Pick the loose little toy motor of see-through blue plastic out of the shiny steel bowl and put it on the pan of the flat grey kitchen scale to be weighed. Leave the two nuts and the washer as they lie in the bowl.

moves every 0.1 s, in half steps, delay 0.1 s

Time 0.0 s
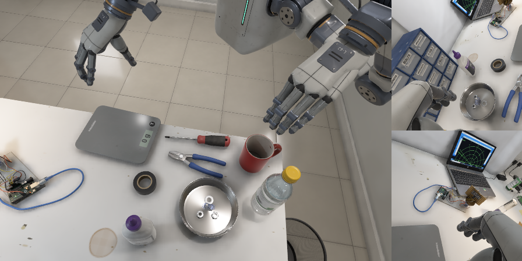C556 R454604362500600499421500439096t515488623i521606624m504606625r487607622l472604602e456566443 L552587324500600501580499560096t515512623i521394624m504394625r487393622l472396602e611590349

hold
Lm500502500
Li498500500m500519499r500511501l500502501
Li496500500m500544485r500542494l502524507
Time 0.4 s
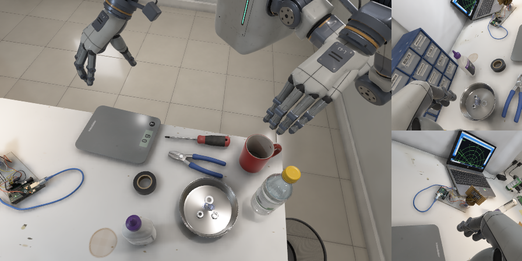C556 R454604362500600499421500439096t515488623i521606624m504606625r487607622l472604602e456566443 L552587324500600501580499560096t515512623i521394624m504395625r487393622l472396602e611590349

Li495500500m501556462r502564467l506554496
Lm502543456r503553448l507562468
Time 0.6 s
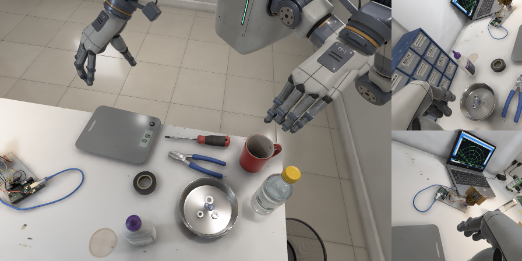C556 R454604362500600499421500439096t515488623i521606624m504606625r487607622l472604602e456566443 L552586324500600500580499560086t515512623i518395624m504426618r487421621l473409608e611590349

Li498500500m502519468r502524454l504539454
Lr501504475l502513462
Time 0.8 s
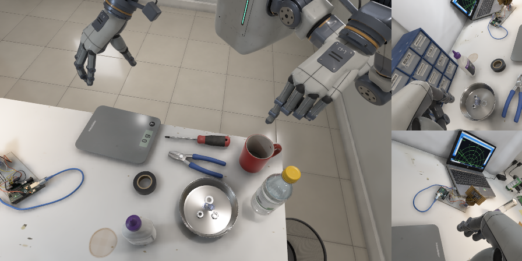C556 R454604362500600499421500439096t515488623i521606624m504606625r487607622l472604602e456566443 L552586324500600500580499560071t515512623i516396624m506456582r490460575l478462577e611590349

Lm501501494l500499485
Lt500499500i499501500m500500495r500500496l501500495
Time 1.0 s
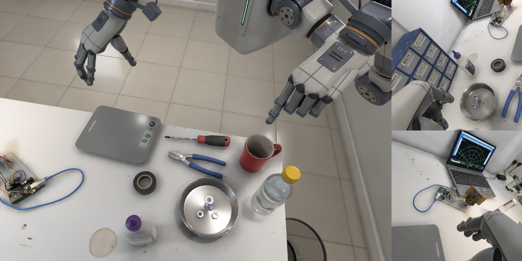C556 R454604362500600499421500439096t515488623i521606624m504606625r487607622l472604602e456566443 L552586324500600500580499560071t515512623i516395624m506456578r490460568l478461562e611590349

R498486503 L495506494t500489501i499511501l501500497
R495462506 L488514486t500488501
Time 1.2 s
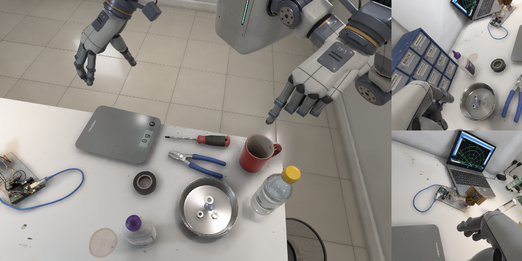C556 R454603362500600500421500439096t515488623i521606624m504606625r487607622l472604602e456566443 L552587324500600500580499560070t515511623i515396624m506456575r490460567l479461561e611590349

R491436511 L490514487t500485501i500515501l500500499
R489418514 L495508494t500487500i500513500
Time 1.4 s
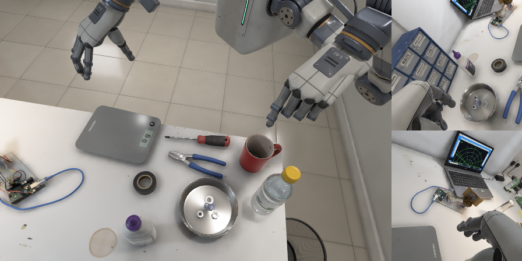C556 R452596363500600499421500439096t515488623i521606624m504606625r487607622l472604602e457563444 L550589322501600501580499560053t515500624i515407625m506456574r490460566l479461560e611591349

R486410517 Lt500487500i500513500
R486410517 Lt500487500i500512500
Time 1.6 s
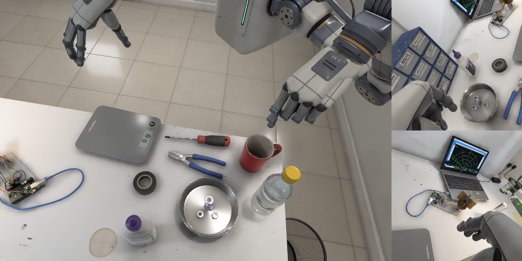C556 R451588364500600499421500439096t515488623i521606624m504606625r487607622l472604602e457560445 L550589322500600501580499560043t515494624i515414625m506456574r490460566l479461560e611591349

R489418514 Lt500488500i500512500
R493434512 Lt500490500i500511500
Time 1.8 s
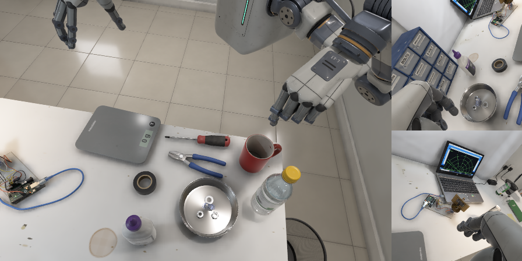C556 R450579366500600499421500439096t515488623i521606624m504606625r487607622l472604602e458555445 L550589322500600500580499560032t515486624i515421625m506456574r490460566l478461560e611591349

R495456509 Lt500491500i500505500
Lt500498500i500504500
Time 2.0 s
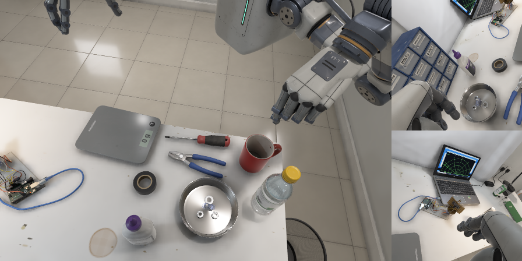C556 R449571368500600500421500439096t515488623i521606624m504606625r487607622l472604602e460551446 L550589322500600500580499560021t515479624i515428625m506456574r490460566l478461560e611591349

Lt500498500
Lt500498499i500504499
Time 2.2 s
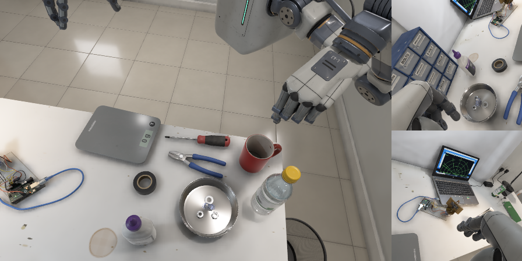C556 R449571368500600500421500439096t515488623i521606624m504606625r487607622l472604602e461550446 L550589322500600500580499560020t515478624i515429625m506456574r490460566l478461560e611591349

Lt500499500i500501500
Lt500495499i501506499l500500499
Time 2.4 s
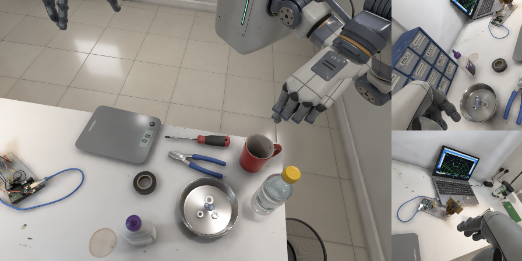C556 R449571368500600500421500439096t515488623i521606624m504606625r487607622l472604602e461551445 L550589322500600500580499560017t515476624i515431625m506456574r490460566l478461560e611591349

L500502497500498500500t501487497i502513497m500500497r500500497l501500498
L496504495502496501500t500499500i500501500m500500501r500500501l501500500
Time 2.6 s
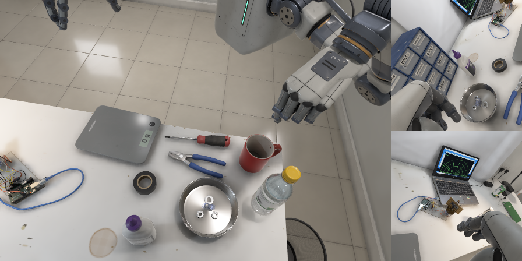C556 R449571368500600500421500439096t515488623i521606624m504606625r487607622l472604602e461551445 L550589322500600500579499561011t515472623i516436624m506456574r490460565l478461559e611591349

L495508491504494501500t500503501i499495501m500500501r500500501
L494510488504490501500t499507502l500500501e491506495
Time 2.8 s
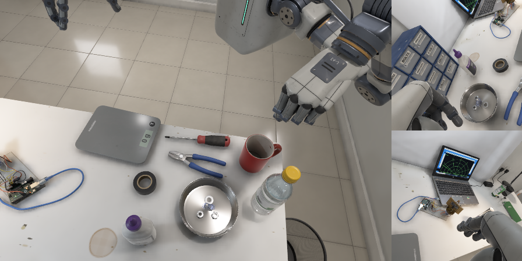C556 R449571368500600500421500439096t515488623i521606624m504606625r487607622l472604602e461551445 L549590321500600502578499562011t515472623i516435625m506457574r490460566l479461559e611591349

L491514485506488502500e489512494
L488518483508486503500e489510494
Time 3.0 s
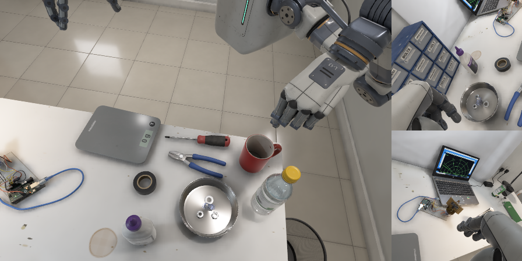C556 R449571368500600500421500439096t515488623i521606624m504606625r487607622l472604602e460550446 L549591320500600503576498565015t515475624i515432625m506456575r490460566l479461560e610591349

R500498500 L485520481506484502500e489510494
L483522479506482502500e483510492
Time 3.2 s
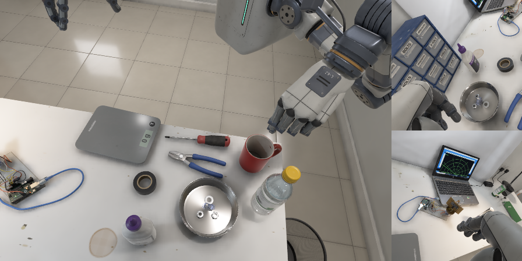C556 R449571368500600500421500439096t515488623i521606624m504606625r487607622l472604602e461551445 L547593318498600507572497569016t515475624i515431625m506456575r490460566l479461560e609592348

L480524477508480503500e483512492
L478528476508480503500e483510492
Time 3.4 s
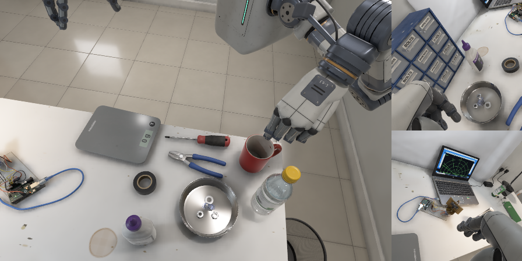C556 R449571368500600500421500439096t515488623i521606624m504606625r487607622l472604602e461550445 L545596316497600509567495574016t515475624i515431625m506456575r490460566l479461560e608593347

L476528476507478501500e480510490
L471528475506478499500e474512488
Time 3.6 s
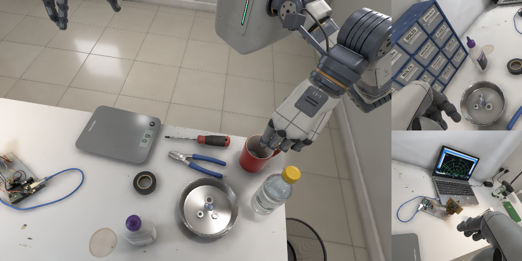C556 R449571368500600500421500439096t515488623i521606624m504606625r487607622l472604602e461551445 L543599313496599512561493579016t515475624i515431625m506456575r490460566l479461560e606595347

L470528474503478500500e476510489
L468530475503478500500e477508490
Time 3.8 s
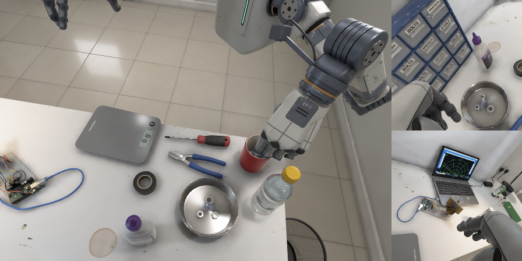C556 R449571368500600500421500439096t515488623i521606624m504606625r487607622l472604602e461550445 L539602310495599513554491584016t515475624i515431625m506456575r490460566l479461560e603595345

L467528477501480498500e476506489
L467524477498480499500e471504488
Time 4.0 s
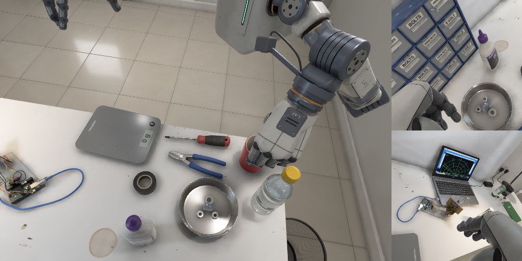C556 R449571368500600500421500439096t515488623i521606624m504606625r487607622l472604602e461550445 L535606307495599514545490589016t515475624i515431625m506456575r490460566l479461560e599596343

L467522477497480498500e470502487
L466522479494480498500e471500488
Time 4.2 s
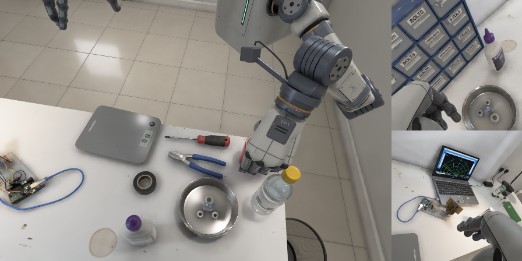C556 R449571368500600500421500439096t515488623i521606624m504606625r487607622l472604602e461550445 L531609305495599513538490592016t515475624i515431625m506456575r490460566l479461560e596596342

L466518479494482498500e476496489
L468514480492484497500e476494489
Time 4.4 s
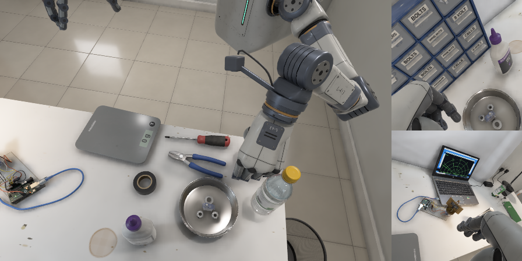C556 R449571368500600500421500439096t515488623i521606624m504606625r487607622l472604602e461550445 L528611302495599510532492595016t515475624i515431625m506456575r490460566l479461560e593596340

L472510481490484497500e477494490
L474508482488486499500e479492491
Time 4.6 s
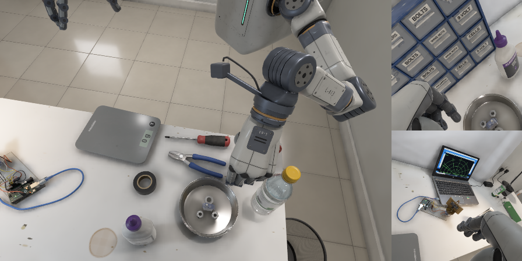C556 R449571368500600500421500439096t515488623i521606624m504606625r487607622l472604602e461551445 L525612300496600507527494596016t515475624i515431625m506456575r490460566l479461560e591596340

L478506483488488499500e481490492
L479504484490488497500e481490492
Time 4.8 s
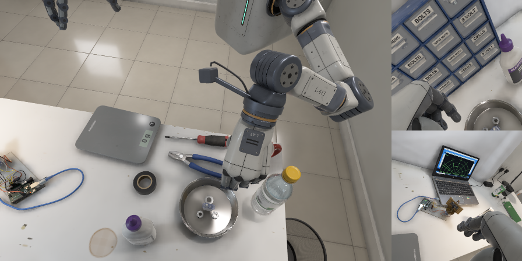C556 R449571368500600500421500439096t515488623i521606624m504606625r487607622l472604602e461551445 L523612298497600502522498597016t515475624i515431625m506456575r490460566l479461560e589595339

L481500485491490498500e485490493
L485500486490492500500e491492495
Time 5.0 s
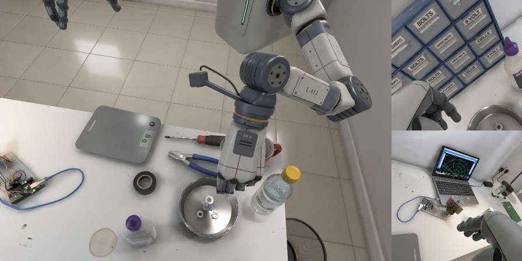C556 R449571368500600500421500439096t515488623i521606624m504606625r487607622l472604602e461550445 L520613296498600499518502598016t515475624i515431625m506456575r490460566l479461560e587594338

L489498489490494500500e492494497
L491498493493496499500e492492497
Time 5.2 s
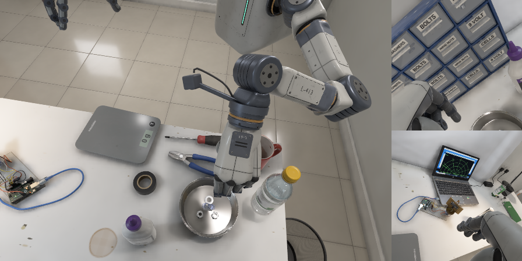C556 R449571368500600500421500439096t515488623i521606624m504606625r487607622l472604602e461551445 L519612294498600494515506599016t515475624i515431625m506456575r490460566l479461560e585593337

L494498495496496499500
L498500496
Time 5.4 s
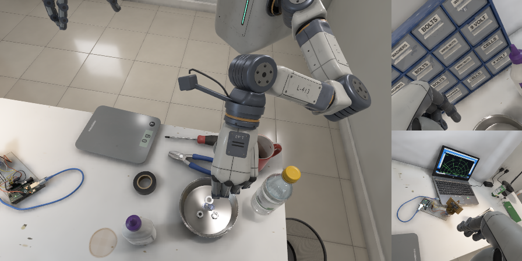C556 R449571368500600500421500439096t515488623i521606624m504606625r487607622l472604602e461550445 L518612294499600492514508599016t515475624i515431625m506456575r490460566l479461560e584592337

L498500499
hold
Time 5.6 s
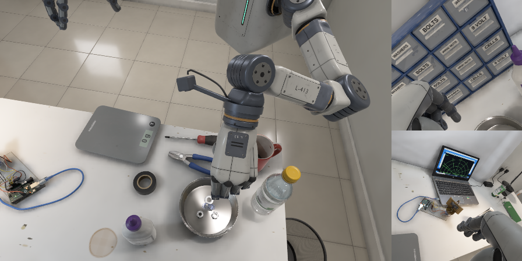C556 R449571368500600500421500439096t515488623i521606624m504606625r487607622l472604602e461550445 L518612293499600492513508599016t515475624i515431625m506456575r490460566l479461560e584592337

L500500500
hold
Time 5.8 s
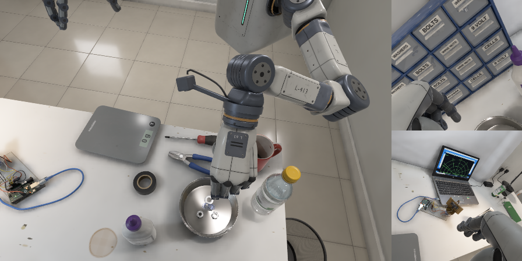C556 R449571368500600500421500439096t515488623i521606624m504606625r487607622l472604602e461550445 L518612293499600492513508599016t515475624i515431625m506456575r490460566l479461560e583592337

L500502500
L500518500
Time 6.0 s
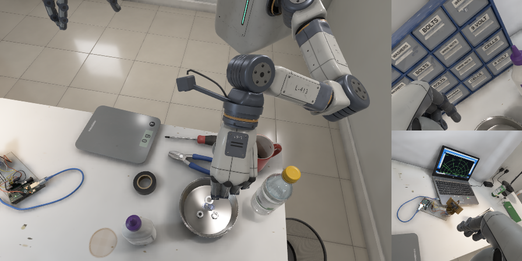C556 R449571368500600500421500439096t515488623i521606624m504606625r487607622l472604602e461550445 L518612293499600492513508599016t515475624i515431625m506456575r490460566l479461560e584592337

L500538500
L500560500
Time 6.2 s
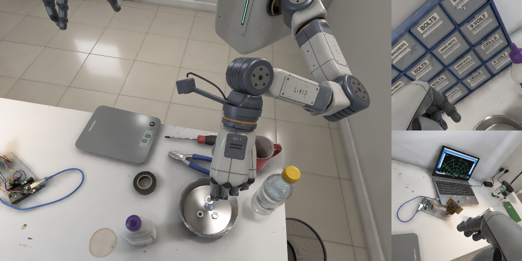C556 R449571368500600500421500439096t515488623i521606624m504606625r487607622l472604602e461550445 L518616293499600492513508599016t515475624i515431625m506456575r490460566l479461560e585593337

L500578500
L500574500
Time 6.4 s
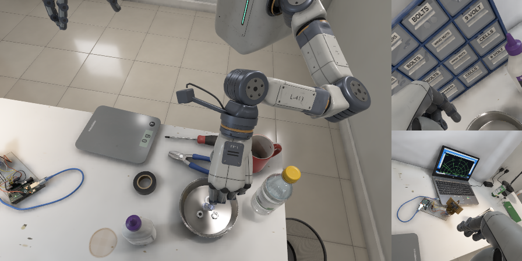C556 R449571368500600500421500439096t515488623i521606624m504606625r487607622l472604602e461550445 L518622293499600492513508599016t515475624i515431625m506456575r490460566l479461560e586594338

L500554500
L500530500
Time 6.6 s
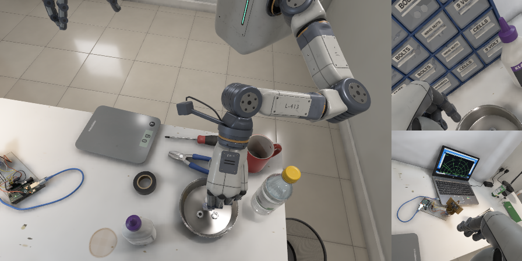C556 R449571368500600500421500439096t515488623i521606624m504606625r487607622l472604602e461550445 L518630293499600492513508599016t515475624i515431625m506456575r490460566l479461560e587596339

hold
hold
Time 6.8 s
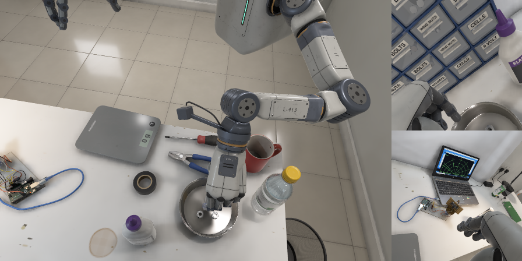C556 R449571368500600500421500439096t515488623i521606624m504606625r487607622l472604602e461550445 L518632293499600492513508599016t515475624i515431625m506456575r490460566l479461560e588597339

hold
L498524499500502500500
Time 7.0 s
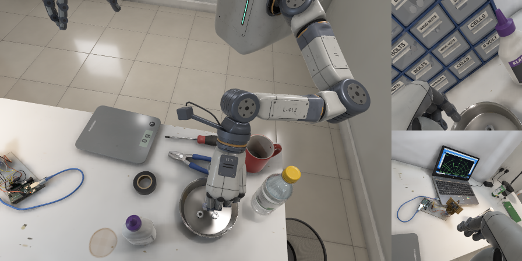C556 R449571368500600500421500439096t515488623i521606624m504606625r487607622l472604602e461550445 L518632293499600492513508599016t515475624i515431625m506456575r490460566l479461560e588597339

L500550497500504500500
L502564497500506500500e509506505
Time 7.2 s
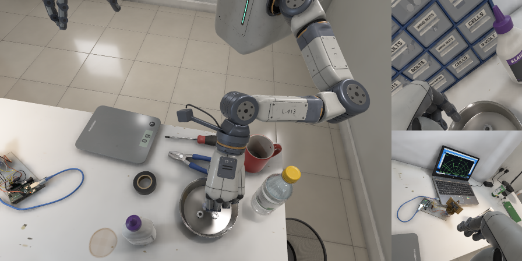C556 R449571368500600500421500439096t515488623i521606624m504606625r487607622l472604602e461550445 L518638293499600492515508599016t515475624i515431625m506456575r490460566l479461560e588598340

L501560498499506502500
L500550500
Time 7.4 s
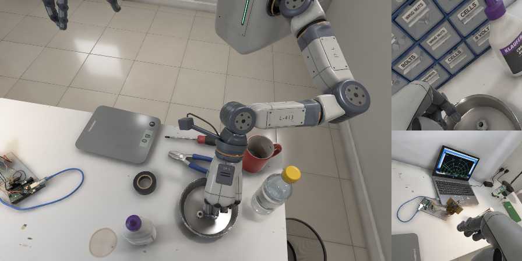C556 R449571368500600500421500439096t515488623i521606624m504606625r487607622l472604602e461551445 L518643293499600492517508598016t515475624i515431625m506456575r490460566l479461560e589598340

L500538500500502500500
L500524500
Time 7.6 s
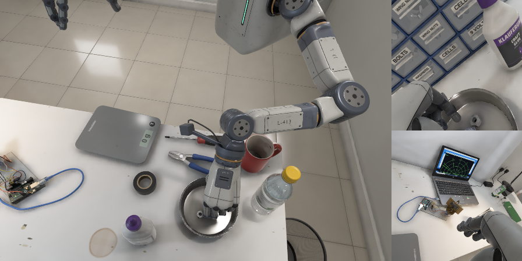C556 R449571368500600500421500439096t515488623i521606624m504606625r487607622l472604602e461551445 L518648293498600491518509598016t515475624i515431625m506456575r490460566l479461560e590600340

L500516500
hold
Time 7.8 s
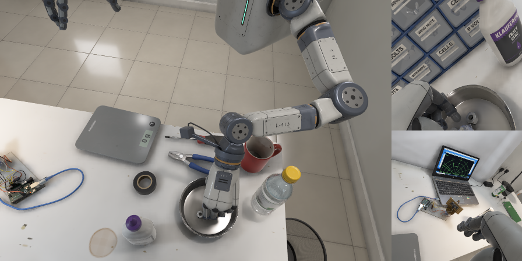C556 R449571368500600500421500439096t515488623i521606624m504606625r487607622l472604602e461551445 L518650293498600491518509598016t515475624i515431625m506456575r490460566l479461560e589601341

hold
hold
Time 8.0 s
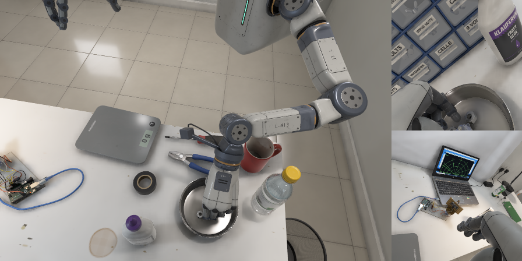C556 R449571368500600500421500439096t515488623i521606624m504606625r487607622l472604602e461551445 L518651293498600491518509598016t515475624i515431625m506456575r490460566l479461560e589601341

Lt500494500i500504500
hold
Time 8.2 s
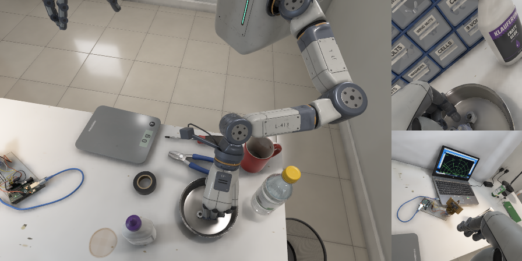C556 R449571368500600500421500439096t515488623i521606624m504606625r487607622l472604602e461551445 L518651293498600491518509598016t515475624i515431625m506456575r490460566l479461560e589601341

Lt500494500i500504500
Lt500495500i500504500
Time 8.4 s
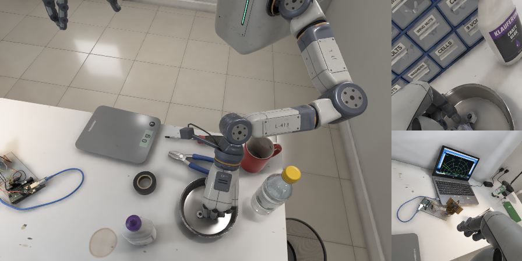C556 R449571368500600500421500439096t515488623i521606624m504606625r487607622l472604602e461551445 L518651293498600491518509598010t515471625i515434625m506456575r490460566l479461560e589601341

Lt500495500i500504500
Lt500496500i500504500
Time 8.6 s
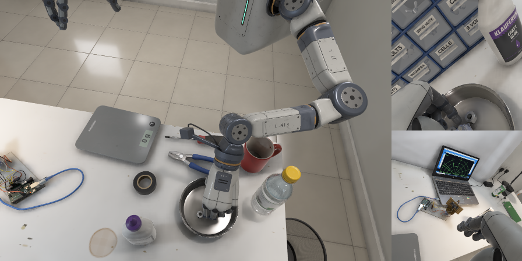C556 R449571368500600500421500439096t515488623i521606624m504606625r487607622l472604602e461551445 L518651293498600491518509598005t515467625i516437625m506456575r490460566l479461560e589601341

Lt500495500i500505500
Lt500495500i500505500
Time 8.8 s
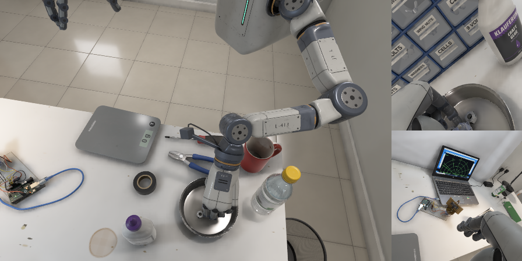C556 R449571368500600500421500439096t515488623i521606624m504606625r487607622l472604602e461551445 L518651293498600491518509598003t515466625i516439625m506456575r490460566l479461560e589601341

Lt500495500i501505500
Lt500496499i500504499m500500499
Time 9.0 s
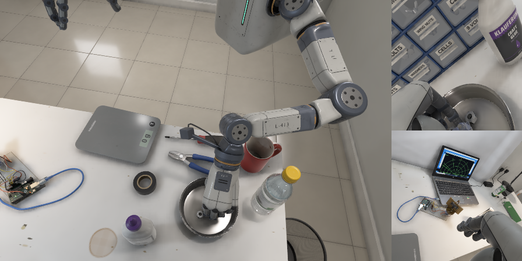C556 R449571368500600500421500439096t515488623i521606624m504606625r487607622l472604602e461551445 L518651293498600491518509598001t515464625i515440626m506456575r490460566l479461560e589601341

Lt500492497i501508497m500500497r500500498l500499498
Lt501489495i502511495r500500497l501500497
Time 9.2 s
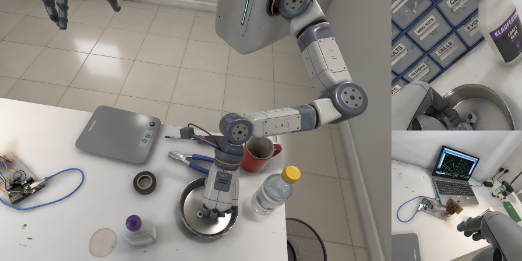C556 R449571368500600500421500439096t515488623i521606624m504606625r487607622l472604602e461551445 L518651293498600491518509598001t515464625i515440626m506456574r490460566l479461560e589601341

L500492500m500500497l501500497
L500478500t502487496i502512496m500500497r500500497l501499497
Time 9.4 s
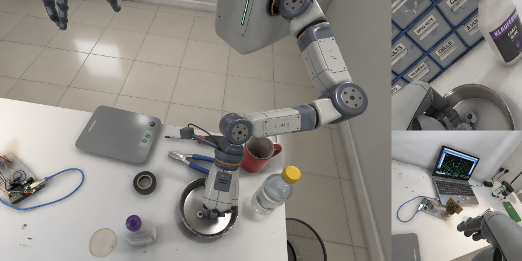C556 R449571368500600500421500439096t515488623i521606624m504606625r487607622l472604602e461551445 L518651293499600492518509598000t515464624i516441625m506456572r490460564l479461558e589601341

L500456500m500500497r500500497l501500497
L500436500m500500497l500500498
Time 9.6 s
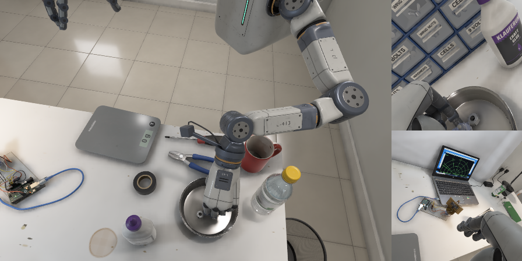C556 R449571368500600500421500439096t515488623i521606624m504606625r487607622l472604602e461551445 L518647293498600492518509598000t515463624i516441625m506456570r490460562l479460556e590600341

L500442500m500500497r500500497l500500498
L500472500
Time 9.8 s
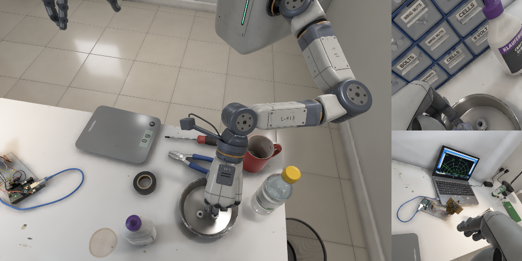C556 R449571368500600500421500439096t515488623i521606624m504606625r487607622l472604602e461551445 L518640293498600491518509598000t515463624i516441625m506456569r490460561l479461555e590598340

Lm500500497r500499497l500499498
hold
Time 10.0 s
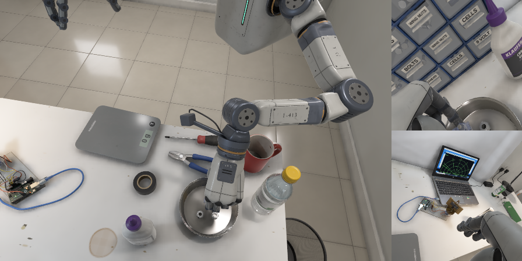C556 R449571368500600500421500439096t515488623i521606624m504606625r487607622l472604602e461551445 L518638293498600492518509598000t515463624i516441625m506456567r490460559l479460553e590597340

Lm500500497r500499498l500499498
L489500507500504500500
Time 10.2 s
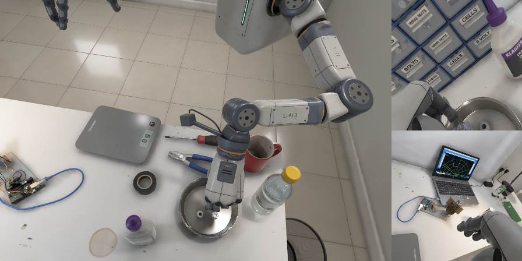C556 R449571368500600500421500439096t515488623i521606624m504606625r487607622l472604602e461551445 L518638293498600492518509598000t515463624i516441625m507456565r490459557l478459552e590597340

L470496522500508500500
L452492539500510500500m500499498r500499499l500499499
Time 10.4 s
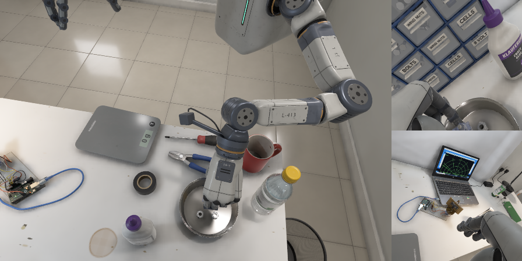C556 R449571368500600500421500439096t515488623i521606624m504606625r487607622l472604602e461551445 L516638294498600492520509598000t515463624i516441625m507456564r490459557l478459551e589598340

L434492552501514498500
L423494559501514498500
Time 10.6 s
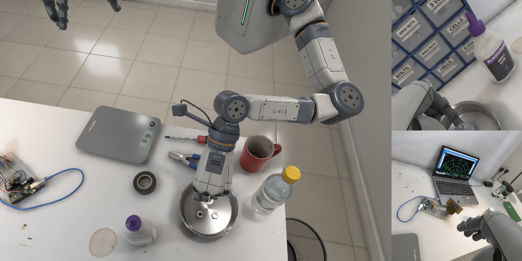C556 R449571368500600500421500439096t515488623i521606624m504606625r487607622l472604602e461551445 L510637299498600492524508597000t515463624i516441625m507455563r490459556l478459551e586599339

L417494565500514500500r499498499e433520498
L416494566502516501500
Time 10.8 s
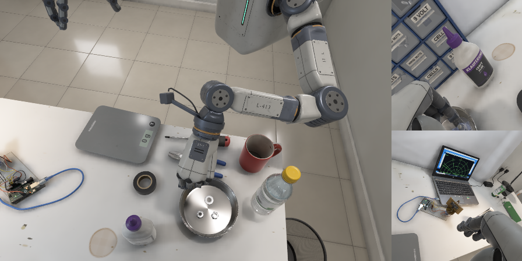C556 R449571368500600500421500439096t515488623i521606624m504606625r487607622l472604602e461550445 L501637306498600492529508595000t515463624i516441625m507455562r490458556l478458551e579603339

L414496568503516500500
L413500567501516498500
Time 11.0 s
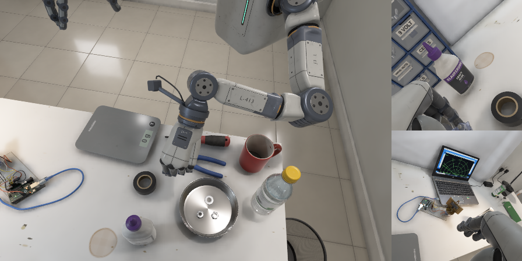C556 R449571368500600500421500439096t515488623i521606624m504606625r487607622l472604602e461550445 L492636313497600493535507593000t515463624i516441625m507455562r490457556l478458551e571604339

L414502565500516500500
L414504568502514501500
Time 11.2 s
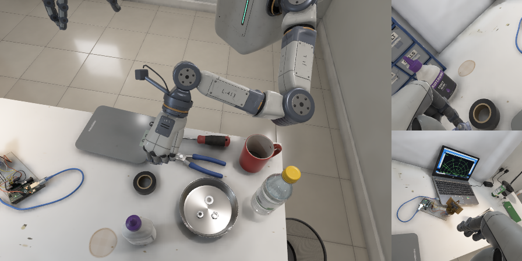C556 R449571368500600500421500439096t515488623i521606624m504606625r487607622l472604602e461550445 L482636320498600493541507591000t515463624i516441625m507455562r490457556l478458551e562606340

L414506568502514501500
L413510567500516500500e425500528
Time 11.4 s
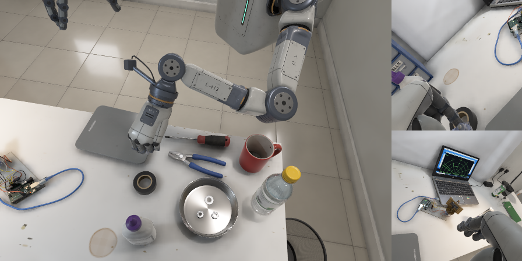C556 R449571368500600500421500439096t515488623i521606624m504606625r487607622l472604602e461550445 L470637330497600494547506588000t515463624i516441625m507455562r490457556l478458551e549608344

L414514565500516500500
L421520563502516501500
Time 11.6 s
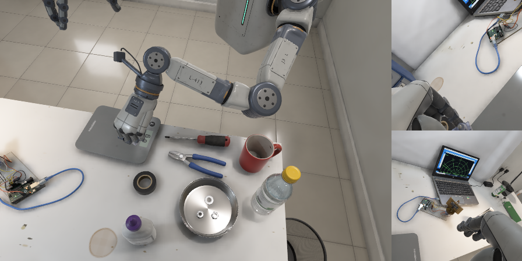C556 R449571368500600500421500439096t515488623i521606624m504606625r487607622l472604602e461550445 L461638337497600494552506585000t515463624i516441625m507455562r490457556l478458551e541608348

L427526558502516501500
L439530546502512501500
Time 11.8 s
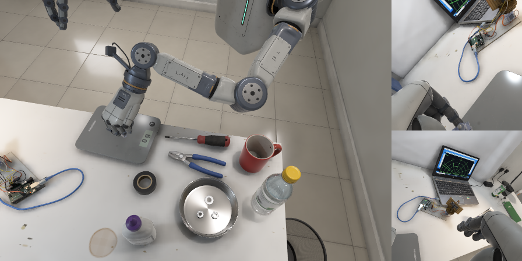C556 R449571368500600500421500439096t515488623i521606624m504606625r487607622l472604602e461550445 L453641343497600495557506582000t515463624i516441625m507455562r490457556l478458551e535608352

L455532536502508501500
L473530522500506500500
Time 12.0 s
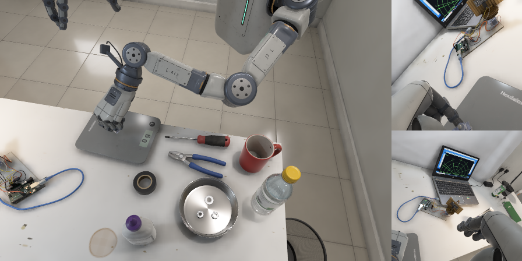C556 R449571368500600500421500439096t515488623i521606624m504606625r487607622l472604602e461550445 L448644347497600496559505580000t515463624i516441625m507455562r490457556l478458551e532609354

L485526513
L492516507
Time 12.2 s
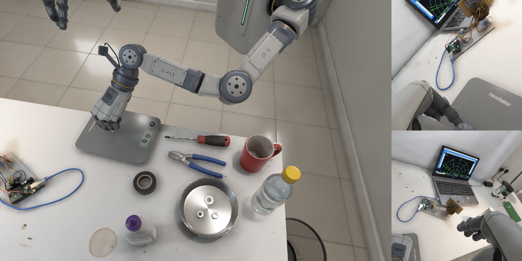C556 R449571368500600500421500439096t515488623i521606624m504606625r487607622l472604602e461550445 L446647349498600496561505579000t515463624i516441625m507455562r490457556l478458551e530609357

hold
L500502500
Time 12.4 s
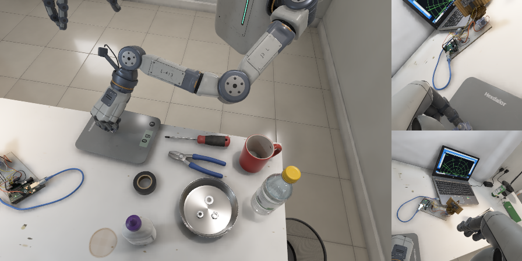C556 R449571368500600500421500439096t515488623i521606624m504606625r487607622l472604602e461550445 L445648349497600496561505579000t515463624i516441625m507455562r490457556l478458551e529610358

hold
hold
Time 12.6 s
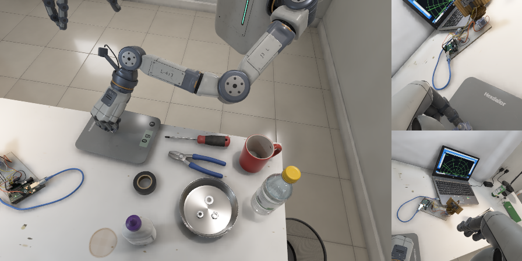C556 R449571368500600500421500439096t515488623i521606624m504606625r487607622l472604602e461550445 L445648349497600496561505579000t515463624i516441625m507455562r490457556l478458551e529610358

hold
L500504500
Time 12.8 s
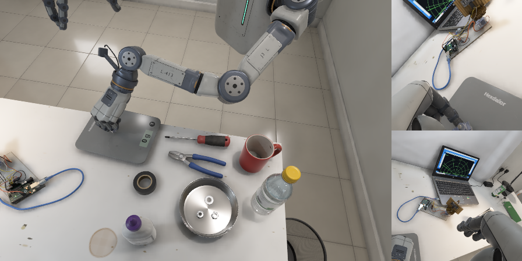C556 R449571368500600500421500439096t515488623i521606624m504606625r487607622l472604602e461550445 L445648349497600496561505579000t515463624i516441625m507455562r490457556l478458551e529610358

L500506500
L500508500
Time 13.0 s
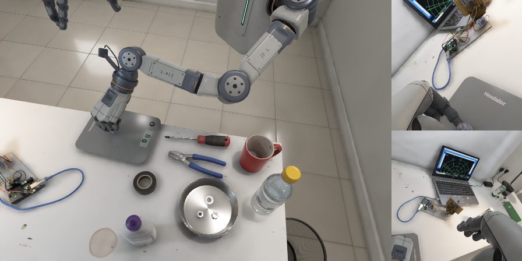C556 R449571368500600500421500439096t515488623i521606624m504606625r487607622l472604602e461550445 L445649349497600496561505579000t515463624i516441625m507455562r490457556l478458551e529610358

L500506500
L500506500
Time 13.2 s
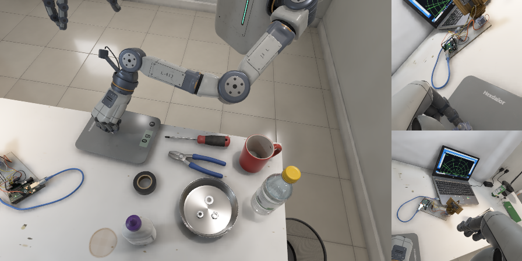C556 R449571368500600500421500439096t515488623i521606624m504606625r487607622l472604602e461550445 L445650349497600496561505579000t515463624i516441625m507455562r490457556l478458551e529611358

L500506500
L500500500
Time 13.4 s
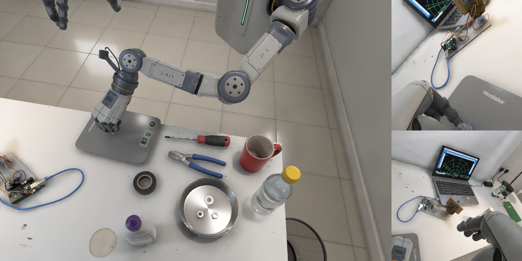C556 R449571368500600500421500439096t515488623i521606624m504606625r487607622l472604602e461550445 L445650349497600496561505579000t515463624i516441625m507455562r490457556l478458551e529611358

hold
hold
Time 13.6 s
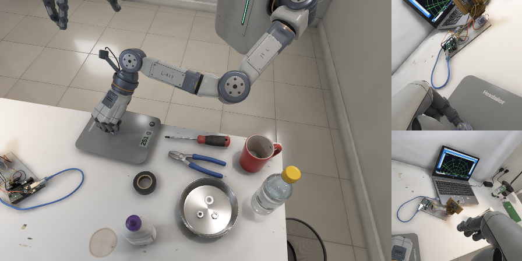C556 R449571368500600500421500439096t515488623i521606624m504606625r487607622l472604602e461550445 L445650349497600496561505579000t515463624i516441625m507455562r490457556l478458551e529611358

hold
hold
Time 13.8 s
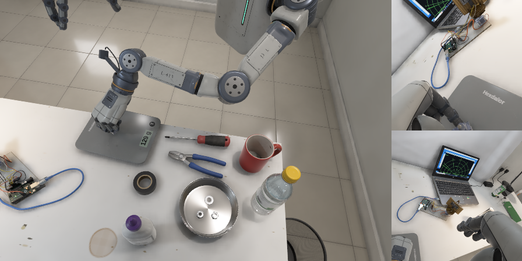C556 R449571368500600500421500439096t515488623i521606624m504606625r487607622l472604602e461551445 L445650349497600496561505579000t515463624i516441625m507455562r490457556l478458551e529611358

hold
Lt502490497i501509497
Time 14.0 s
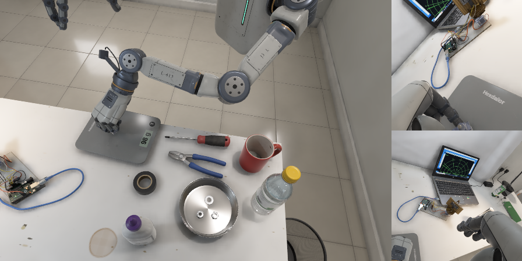C556 R449571368500600500421500439096t515488623i521606624m504606625r487607622l472604602e461551445 L445650349497600496561505579000t515463624i516441625m507455562r490457556l478458551e529611358

Lt501496499i501503499
Lt500501500i500499500
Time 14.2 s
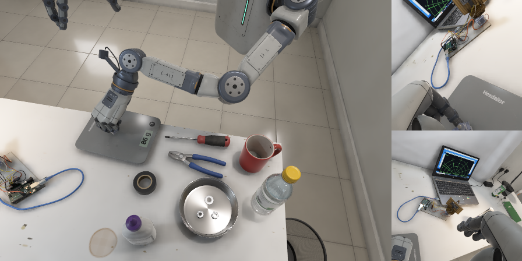C556 R449571368500600500421500439096t515488623i521606624m504606625r487607622l472604602e461550445 L445650349497600496561505579000t515463625i516441625m507455562r490457556l478458551e529611358

Lt500503500i500497500
Lt500505500i499496500
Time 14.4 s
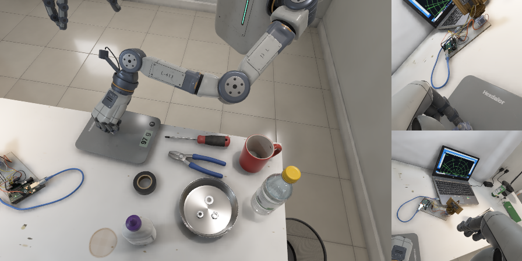C556 R449571368500600500421500439096t515488623i521606624m504606625r487607622l472604602e461550445 L445650349497600496561505579002t515465625i516439625m507455562r490457556l478458551e529611358

Lt500515500i499487500m500500502r500501502l500501501
Lt500513500i499490500m500501507r500502506l501502505
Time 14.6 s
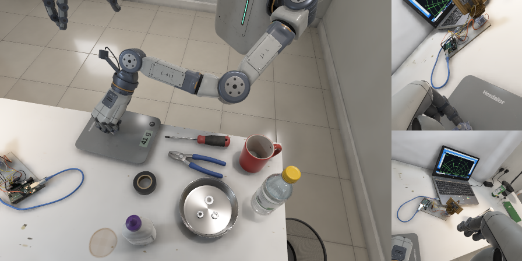C556 R449571368500600500421500439096t515488623i521606624m504606625r487607622l472604602e461550445 L445650349497600496561505579006t515467625i515437625m507455562r490457556l478458551e529611358

Lt500509500m500501505r500502505l500502504
Lt500502500i500499500m500502508r500501507l501502506
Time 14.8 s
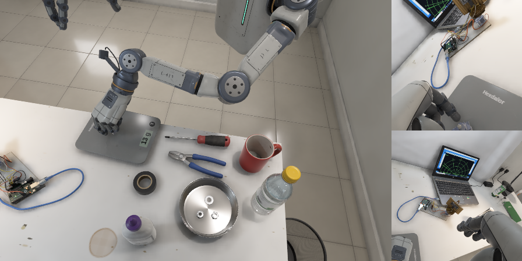C556 R449571368500600500421500439096t515488623i521606624m504606625r487607622l472604602e461550445 L445650349497600496561505579020t515477625i515429625m507456567r490459559l478460553e529611358

Lm500500506r500501505
L500498500m500500502r500501504l501500504
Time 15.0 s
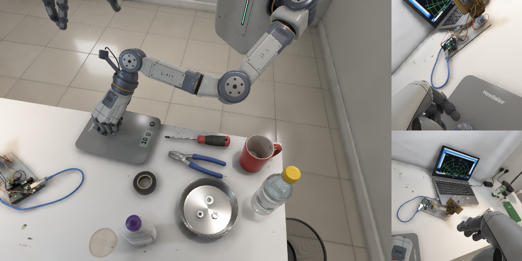C556 R449571368500600500421500439096t515488623i521606624m504606625r487607622l472604602e461550445 L445650349497600496561505579020t515478625i515428625m507457572r490459564l478461557e529611358

L500482500m500500502r500500502l501500502
L500462500m500500502r500500501
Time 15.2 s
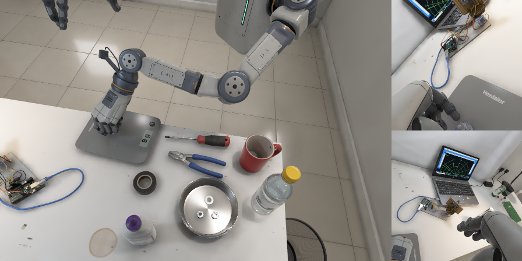C556 R449571368500600500421500439096t515488623i521606624m504606625r487607622l472604602e461550445 L445650349497600496561505579020t515478625i515428626m507456572r490460565l479461559e529611358

L505440504l500500501
L511424511
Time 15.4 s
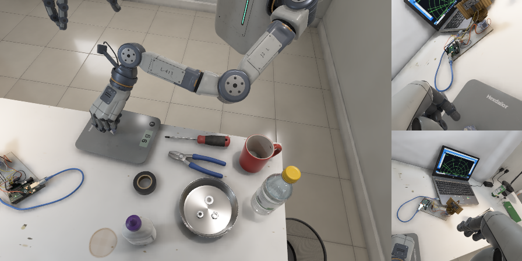C556 R449571368500600500421500439096t515488623i521606624m504606625r487607622l472604602e461550445 L445642350497600496561505579020t515478625i515429626m507457574r490460566l479461559e528608357

L522416527
L531420539
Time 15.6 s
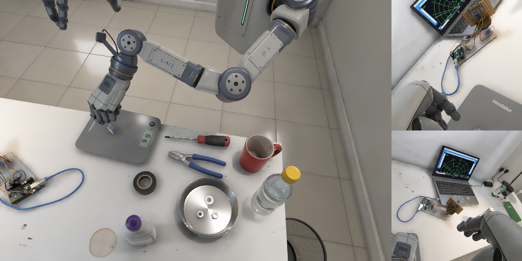C556 R449571368500600500421500439096t515488623i521606624m504606625r487607622l472604602e461550445 L447635351497600496561505579020t515478625i515429626m507457574r490460566l478461560e528607357

L532438543
L531460539
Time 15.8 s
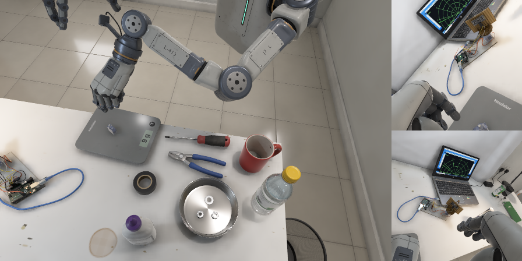C556 R449571368500600500421500439096t515488623i521606624m504606625r487607622l472604602e461551445 L450627356496600496561506579020t515478625i515429626m507457574r490460566l478461560e528605356

L519480525
hold
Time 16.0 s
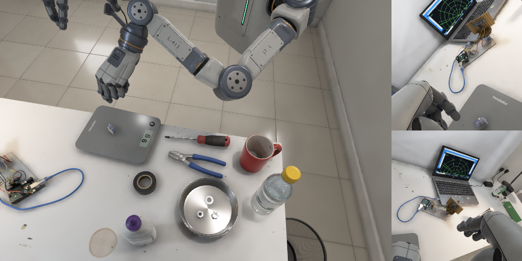C556 R449571368500600500421500439096t515488623i521606624m504606625r487607622l472604602e461551445 L453623360496600496561506579020t515478625i515429626m507457574r490460566l478461560e527604356

hold
hold
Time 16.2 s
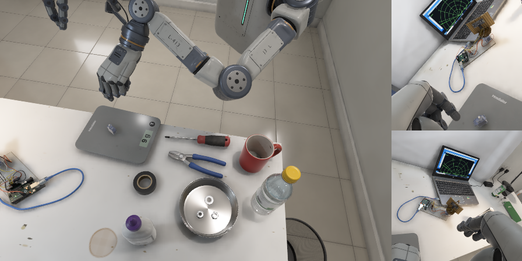C556 R449571368500600500421500439096t515488623i521606624m504606625r487607622l472604602e461550445 L453623360497600496561505579020t515478625i515429626m507457574r490460566l478461560e527604356

L500500500
hold
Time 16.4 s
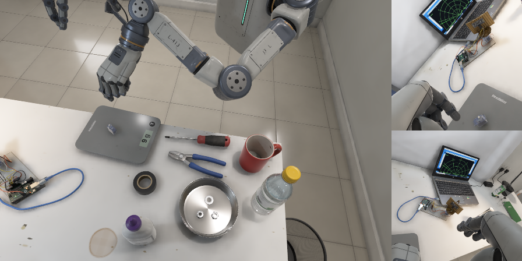C556 R449571368500600500421500439096t515488623i521606624m504606625r487607622l472604602e461550445 L453623360497600496561505579020t515478625i515429626m507457574r490460566l478461560e527604356

hold
hold
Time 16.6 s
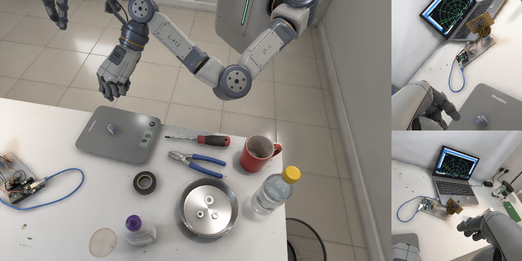C556 R449571368500600500421500439096t515488623i521606624m504606625r487607622l472604602e461550445 L453623360497600496561505579020t515478625i515429626m507457574r490460566l478461560e527604356

hold
hold
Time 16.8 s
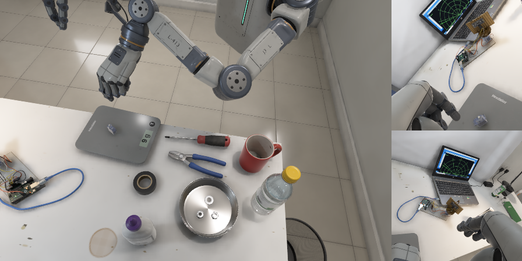C556 R449571368500600500421500439096t515488623i521606624m504606625r487607622l472604602e461550445 L453623360497600496561505579020t515478625i515429626m507457574r490460566l478461560e527604356

hold
hold
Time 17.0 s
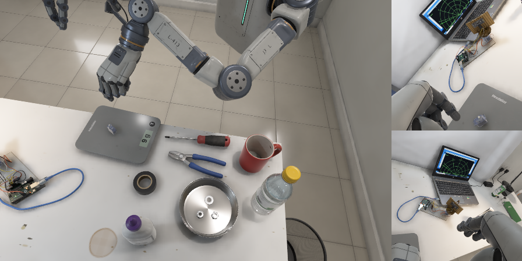C556 R449571368500600500421500439096t515488623i521606624m504606625r487607622l472604602e461550445 L453623360497600496561505579020t515478625i515429626m507457574r490460566l478461560e527604356

hold
hold
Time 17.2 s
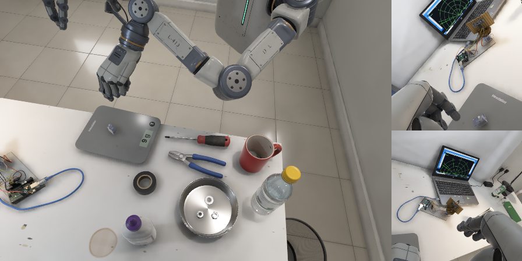C556 R449571368500600500421500439096t515488623i521606624m504606625r487607622l472604602e461550445 L453623360497600496561505579020t515478625i515429626m507457574r490460566l478461560e527604356

hold
hold
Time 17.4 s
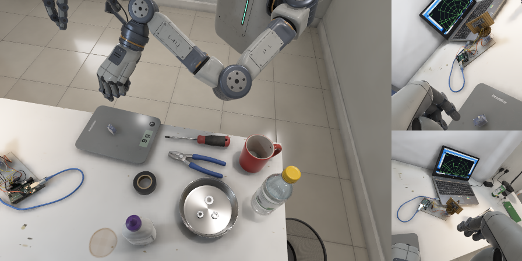C556 R449571368500600500421500439096t515488623i521606624m504606625r487607622l472604602e461550445 L453623360497600496561505579020t515478625i515429626m507457574r490460566l478461560e527604356

done
